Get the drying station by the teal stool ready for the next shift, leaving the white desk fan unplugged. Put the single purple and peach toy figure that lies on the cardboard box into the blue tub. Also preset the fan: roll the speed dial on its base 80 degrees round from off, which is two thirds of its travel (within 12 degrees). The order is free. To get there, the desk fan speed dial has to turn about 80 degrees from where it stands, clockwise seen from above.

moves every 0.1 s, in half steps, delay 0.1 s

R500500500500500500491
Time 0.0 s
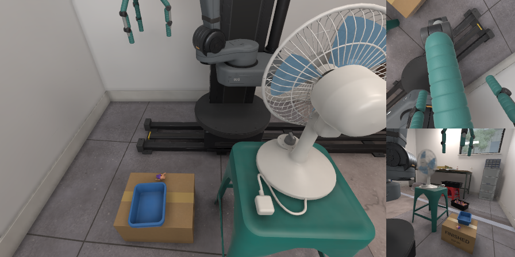C542 R456552423499600500400499505128e507495449

R490506496500504502500
R476518488502508504482
R458532479504514506500
R442544471506518508483
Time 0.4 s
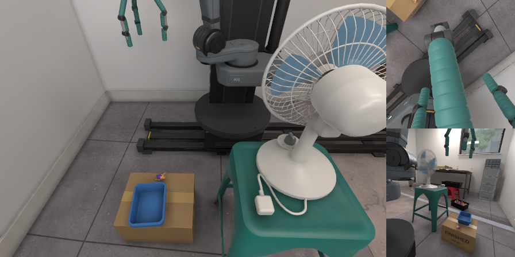C542 R453555422498600501400497509114e506495448

R432552465504522512500
R427558457502526516487
R427562451498528516500
R429564447496530518486
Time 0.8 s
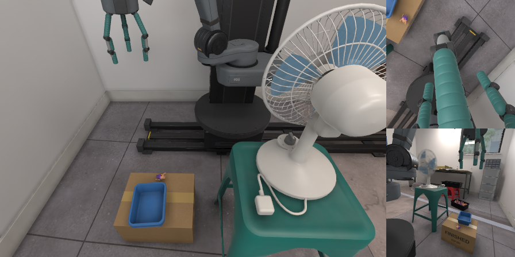C542 R438567414490599506404489526094e498497439

R433564447492530518500
R439566443488530518486
R445566443486532518500
R451564443484532516485
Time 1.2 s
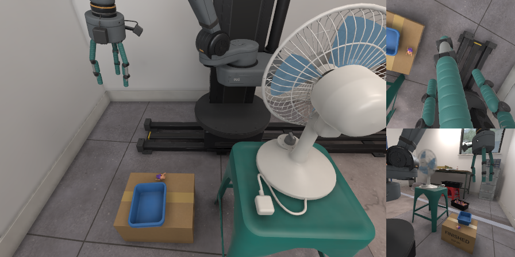C542 R424581402481598504414481548077e490500430

R459562444484530516500
R463560446482530514492
R471556446480530514500
R475554452478530512500
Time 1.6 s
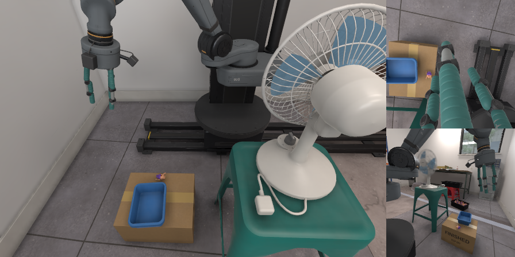C542 R416594390472596499430480568063e485505422

R483552452476530510500
R485548456476530510500
R492546460478530510500
R496546462478530508500
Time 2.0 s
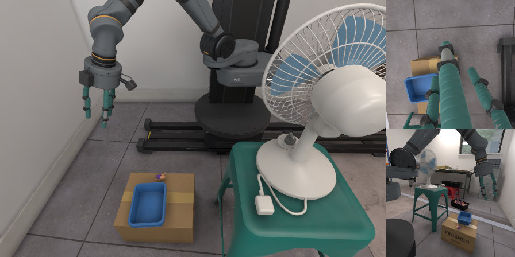C542 R412606381463593491448488585063e483508416

R500544464476528506500
R502542470474528506500
R506542472474528506500
R510540472476528504500
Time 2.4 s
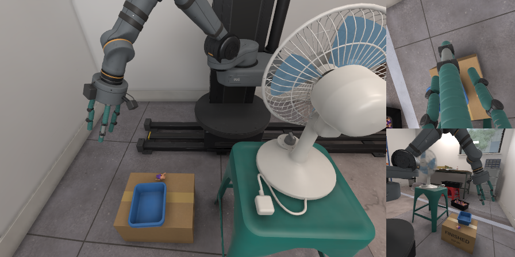C542 R412615374457589483468502595063e482511410

R514540476476528504500
R516540478474528504500
R518538482474528502500
R520536486474528502500
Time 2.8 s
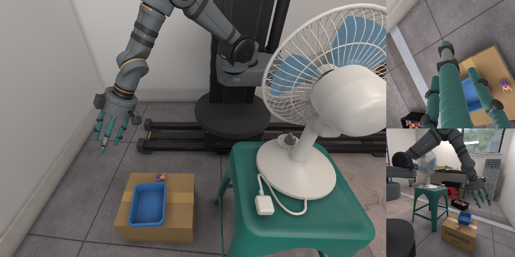C542 R415624368450584476487520597063e486518403

R522538490474526502500
R526538492474526502500e538546496
R526540496474528500500e536548498
R532540498474526500500e530542500
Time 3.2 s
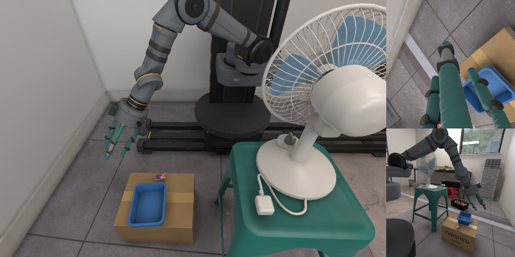C542 R420633366445578470506539592063e493527401

R532540504474526500500e518540500
R538544504474524500500e512538498
R540546504472524500500
R544548507472524498500
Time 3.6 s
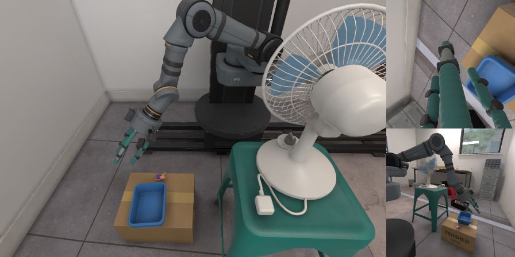C542 R427642366439571466522557579063e497535401

R548552509472522498500
R550554511472522498500
R554560513470520498500
R556562513470520496500
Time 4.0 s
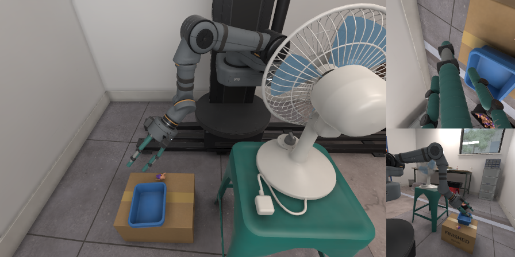C542 R437653368434564462535572560063e499546401

R556564513472518496500
R552560513474514496500
R546554513478512496500
R538546512484510498500
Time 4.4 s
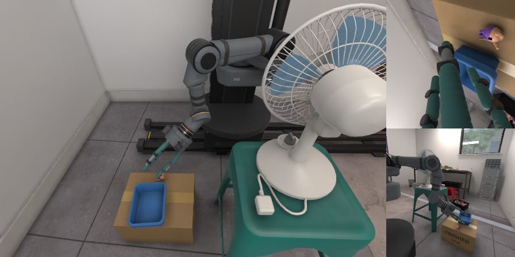C542 R449667371430558457543581539063e502563403

R532538508488506498500
R522528506490504498500
R512516504494504498500
hold
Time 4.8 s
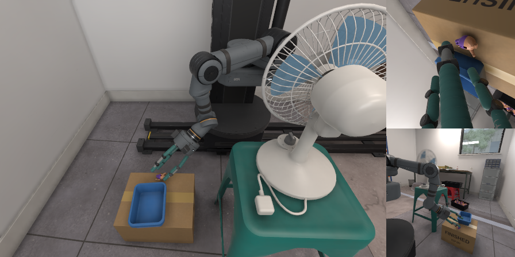C542 R455674373429555455546584529063e505574405

R502502500500500500500
hold
hold
R498500502
R494504502
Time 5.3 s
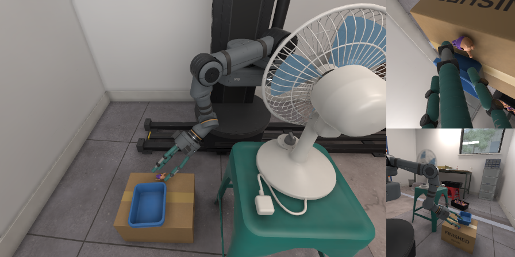C542 R456674373429554455546584529063e505575404

R492508504
R492510502
R492508502
R494508502
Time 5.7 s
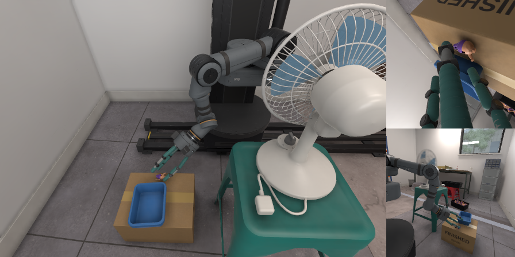C542 R454676374429554455546584529063e504577405

R494508502
R492508502
R492508502
R496510500
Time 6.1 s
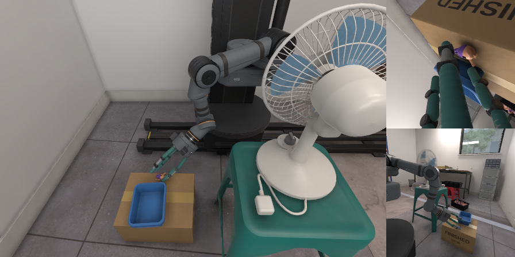C542 R453678374429554455546584529063e503578406

R496512496
R496510496
R496510498
R496510498
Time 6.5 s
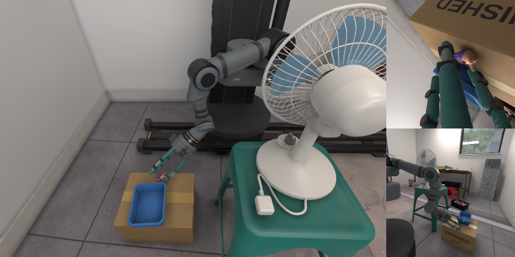C542 R451680374429554455546584529063e503581406

R494510496
R496510496
R496508498
R496508498
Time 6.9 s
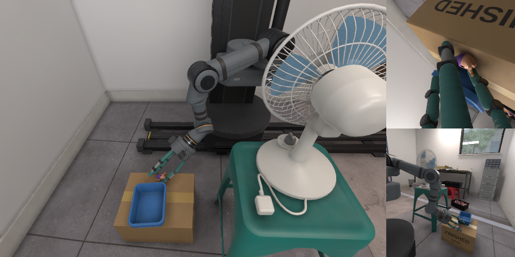C542 R451682373429554455546584529063e502583405

R500500500
hold
hold
hold
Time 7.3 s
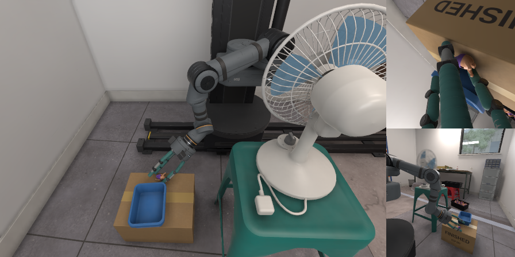C542 R451682373429555455546584529063e502583405

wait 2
R500504500500500500486
R500506500500500500472
R500508500
R498508500500500500462
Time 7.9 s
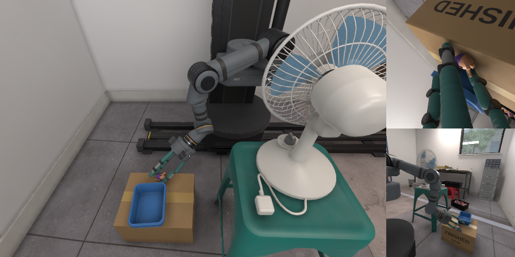C542 R451682373429554455546584529054e503583405

hold
R500504498
hold
R500502500
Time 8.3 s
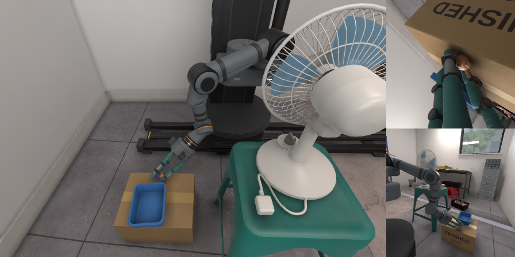C542 R450683373429554456546584529034e502584405

hold
hold
hold
hold
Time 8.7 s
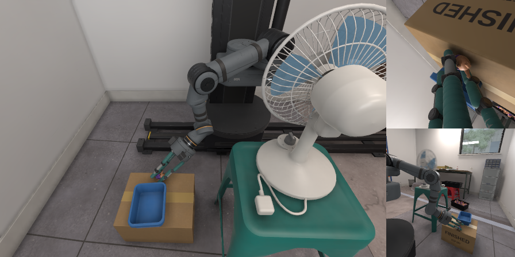C542 R450684373429554455546584529033e502584405

hold
R500486496
R498468490
R498444486
R496428480500498500500
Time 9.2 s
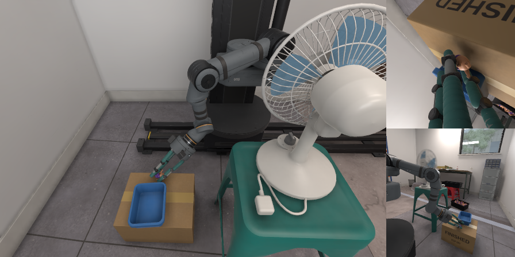C542 R450679372429554455546584529033e503581405

R494420466500490500500
R493426452500480500500
R495456446500470498500
R495486446500464498500
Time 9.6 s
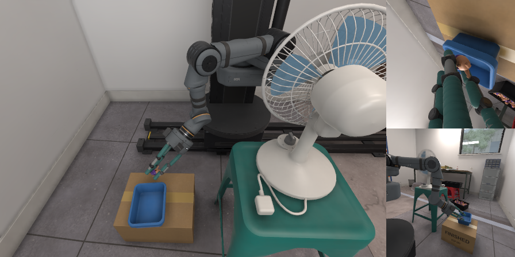C542 R449663364434555449543584534033e503565403

R495502446498462498500
R495504446498460498500
R497506448500460498500
R497508450500460498500
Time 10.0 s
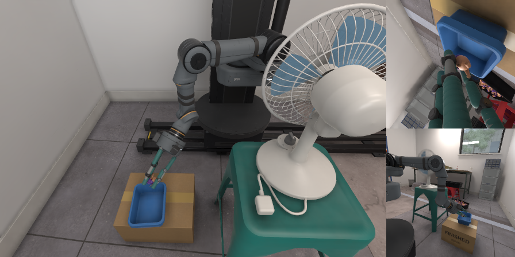C542 R448663352451556433533583545033e495564404

R497506450500462498500
R497506452500462498500
R499506458500466500500
R500506464500468500500
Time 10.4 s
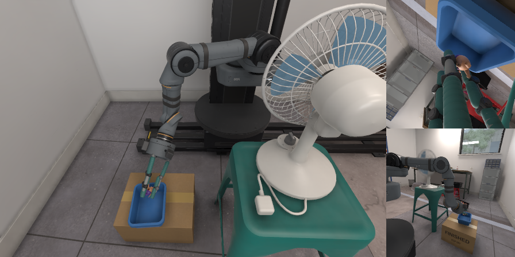C542 R447664342471557423520582553033e486566403

R500504468500474498500
R498504474500478498500
R500504480500484500500
R500502488500488500500
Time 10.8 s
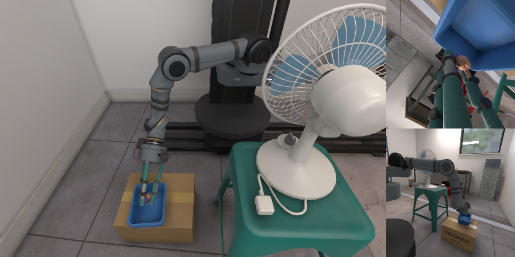C542 R447666335486557419510582556033e479568402

R500500492
hold
hold
hold
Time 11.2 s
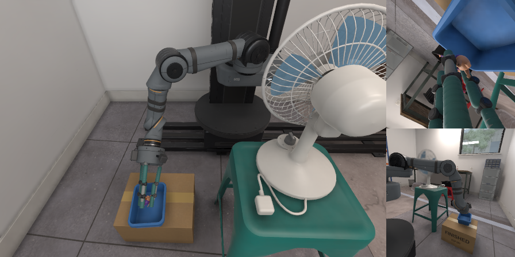C542 R447666334489557419508582557033e477569401

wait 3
R500502500
R500516498
R498532496
R498548496
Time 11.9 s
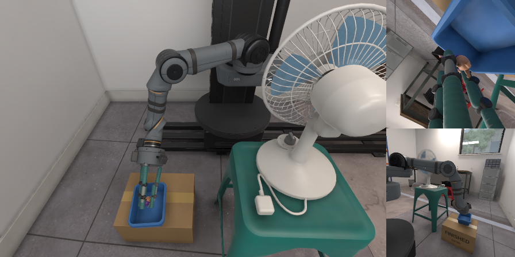C542 R447668334489557419508582557033e477570401

R498552496
R498548498
R498540498
R498528498
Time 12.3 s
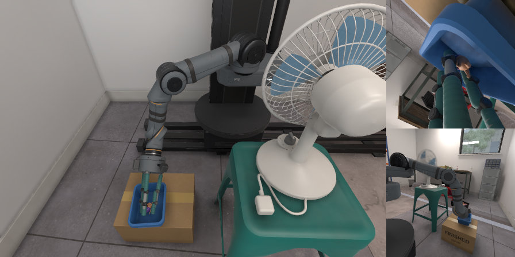C542 R447678333490557419508582557033e476580400

R500520498500502500510
R500510500500502500509
hold
hold
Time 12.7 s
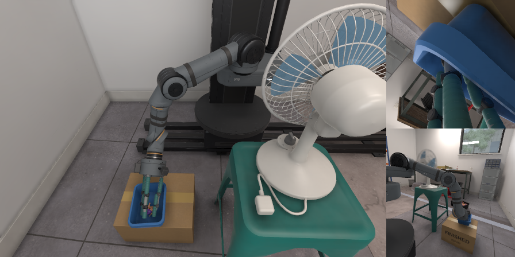C542 R447682332489557419508582556040e476585400

hold
hold
hold
R500480504
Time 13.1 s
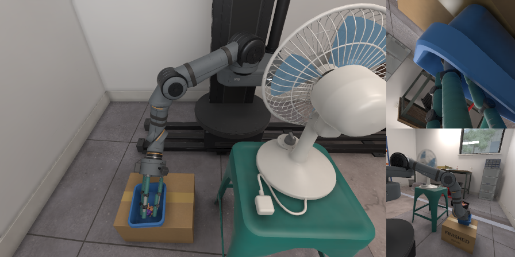C542 R446682332489557419508582556042e476585400

R500456508
R502432512500498500500e504432508
R510418514500496500500e510420510
R528408520500492500500
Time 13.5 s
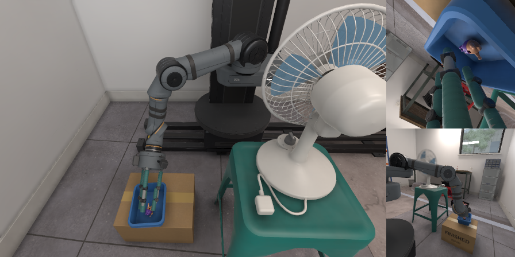C542 R447671335489557419508582557042e476576401

R546408525498486498500
R568422529498478498500
R582432529498474498519
R592438531496470498500
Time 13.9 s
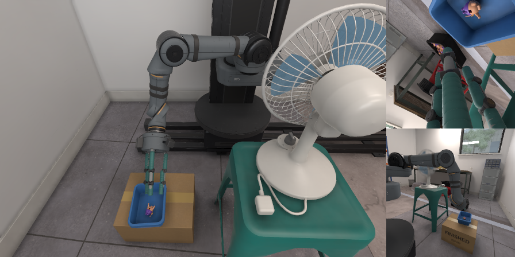C542 R458653340497557418502582557042e478557405

R592438533496470498500
R592438533498470498500e524446524
R592438531498470498500
R592440533498470496500
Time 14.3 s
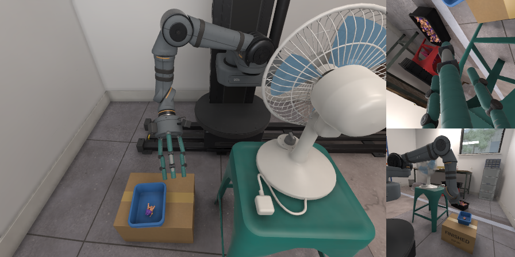C542 R477640347514556418491583555061e482544410

R592440533498470496500
R592440533496470496500
R592438535496470498500
R590440535498470498500
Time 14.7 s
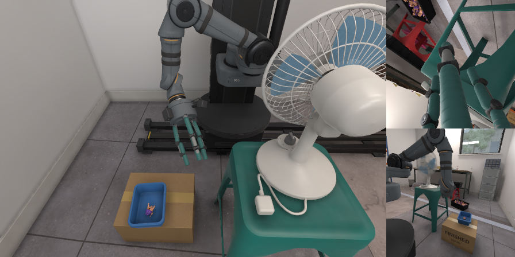C542 R497627354531554422481584551061e488532414

R590440535498470498500e542450507
R590440535498470496500e546450509
R592440535498470496500e546452505
R594444529498470498500e552456499
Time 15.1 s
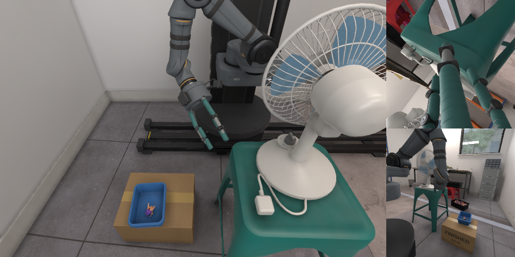C542 R515614362546553429472585545061e498520416

R598444521498468498500
R600450507498468496500
R598456495498470496500e570476475
R592464485498474498500e570484473
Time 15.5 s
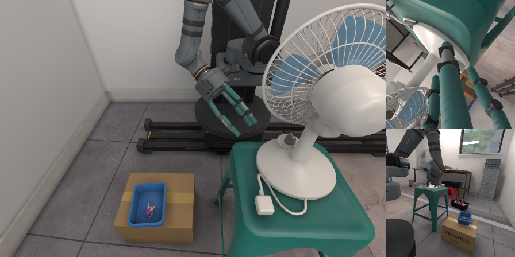C542 R536603365561552440464585537061e510510415

R582472481496476498500e558490473
R568478479496480498500e544492475
R556484483498484498500e534494480
R542486488498490498500
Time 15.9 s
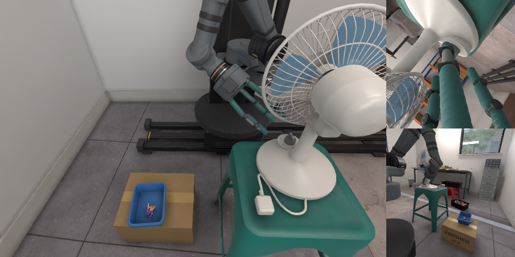C542 R553597360570551450458586530061e524507409

R530490492498492498500
R516494496
hold
hold
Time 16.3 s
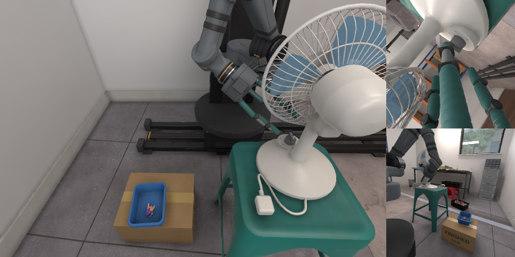C542 R558595359573550453458586527061e528506407

hold
R500508496
R502520490
R510526484
R518522484
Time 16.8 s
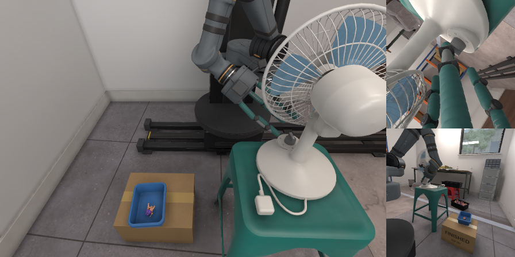C542 R558597357573550453458587527061e527508406

R524516484
R526516486
R520514486
R514510490502502500500
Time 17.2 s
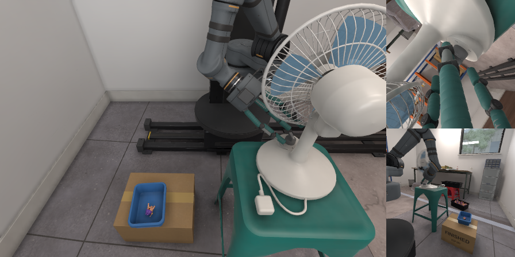C542 R563602354573550453458587527061e528510402

R508506494502502500487
R504508500500500500500
R502508500500500500471
R500506500
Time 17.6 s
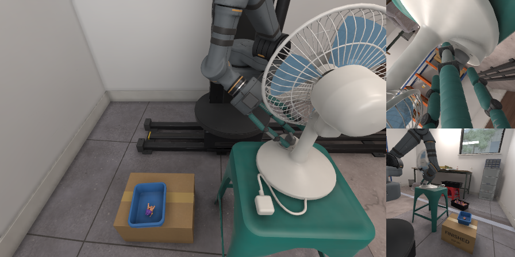C542 R565604352573550453458587528057e528512400

R500504500
hold
hold
hold
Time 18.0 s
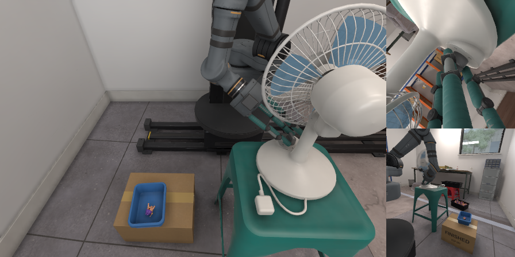C542 R565604352572550453459587528037e528512399

R502500502498504502500
R502500502498512502505
R502500500500520500500e524496526
R502500500500526500500
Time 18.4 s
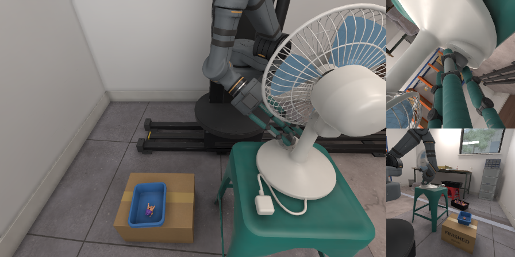C542 R565605352570550449459587529036e529512401

R500500500502528500500
R500502498502528500500e536498536
R500502498502528498500e546500539
R500502498502530498500
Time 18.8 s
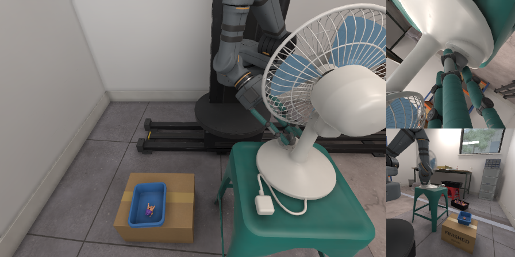C542 R565604353558550435466587536036e535510409

R500502496502530500500e540496528
R498502496502528500500e542496527
R498504498502528500500
R498504498502530498500
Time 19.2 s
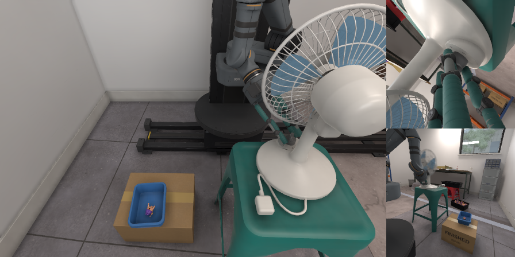C542 R565604353541550424475587543036e544510416

R498506498502530498500
R496506498504528500500
R496506498504528500500
R494508498504530500500
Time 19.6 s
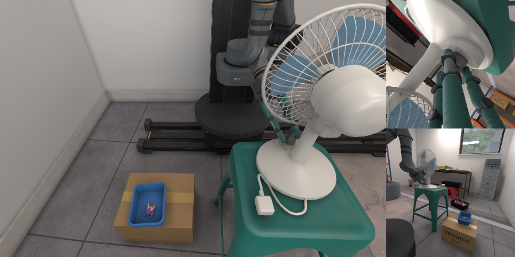C542 R565604352524549416485587547036e555510421

R492508500504530500500
R492508500504532498500
R490508500504532498500
R492510500504532500500e554504511
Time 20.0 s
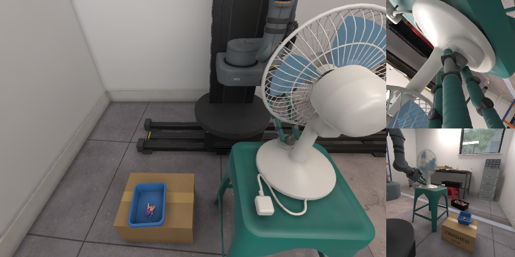C542 R565604352505548413496587548036e567510426

R492510500504532500500e554502509
R492510502504532500500
R492510502504532498500
R492510502504530498500
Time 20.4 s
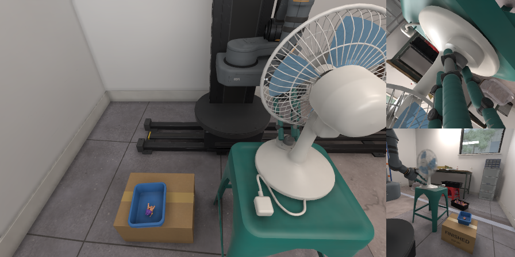C542 R565603352485548414507588548036e579510428

R492510502504524498500
R494510502502518498500
hold
hold
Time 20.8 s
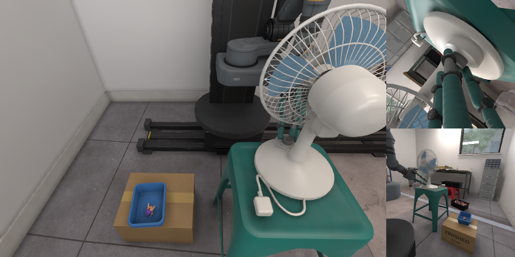C542 R565603352471549418516587546036e587511428

hold
R494508502504504498514
R494506502
R494504502502502498500
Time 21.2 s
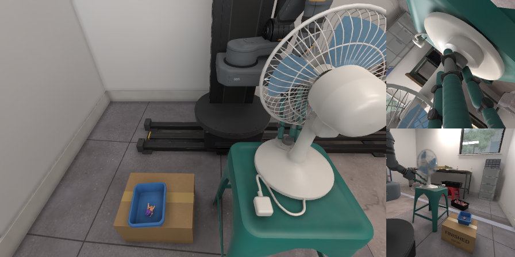C542 R565604352470549418516587546038e587510427

hold
hold
hold
hold
hold
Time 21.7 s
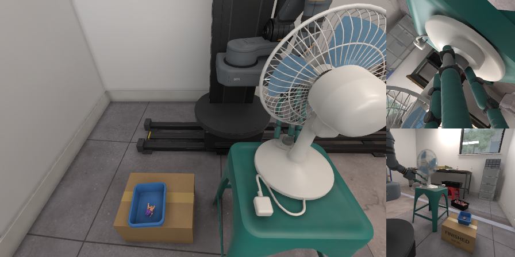C542 R564604352469549419517587546050e587510428

R508496510506500498506
R516486522510500496508
R518474536516500494500
R517472546522500492506e499450586
R515476548526500492500
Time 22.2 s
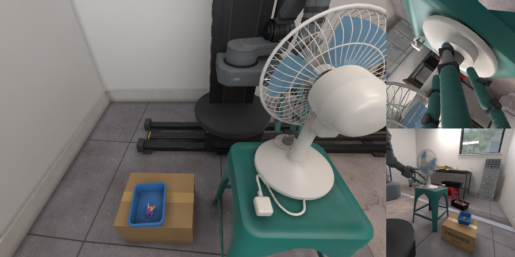C542 R566601357470556423520583552058e588504435

R515480544526500492500
R512486536524500492500
R510488530520500492503
R508492522514500494500
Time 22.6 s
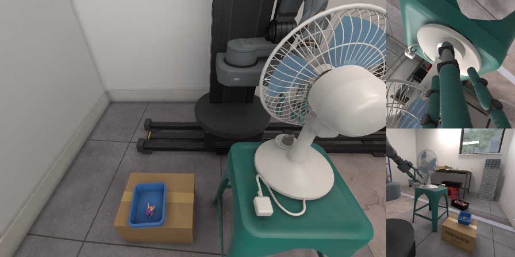C542 R570596367474571434525571566061e588496450

R506496516510500496500
R504498508
R500500502502500498500
hold
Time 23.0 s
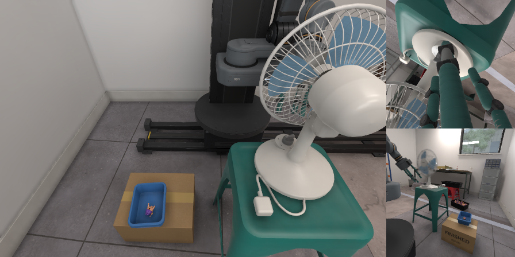C542 R571595370477576439527565571064e587495455

hold
hold
hold
hold
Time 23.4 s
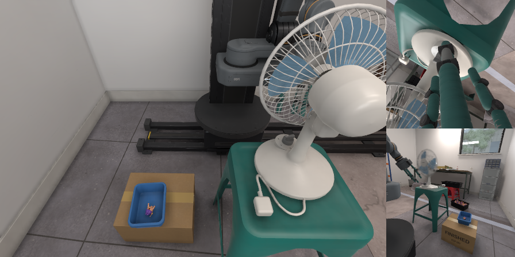C542 R571595370477576439527565571064e587495455

hold
hold
hold
hold
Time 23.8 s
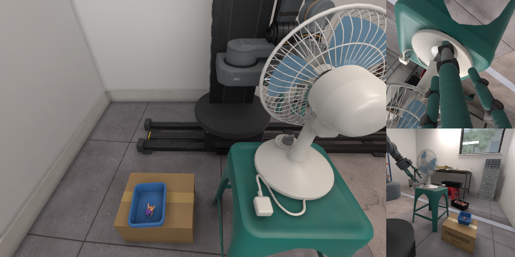C542 R571595370477576440527565571064e587495455

hold
hold
hold
hold
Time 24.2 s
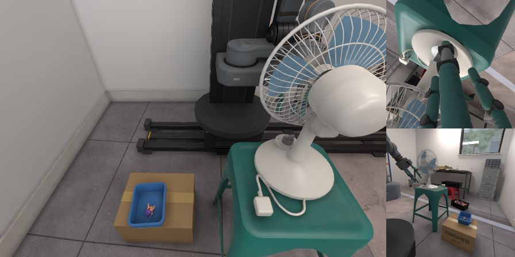C542 R571595370477576440527565571064e587495455

done
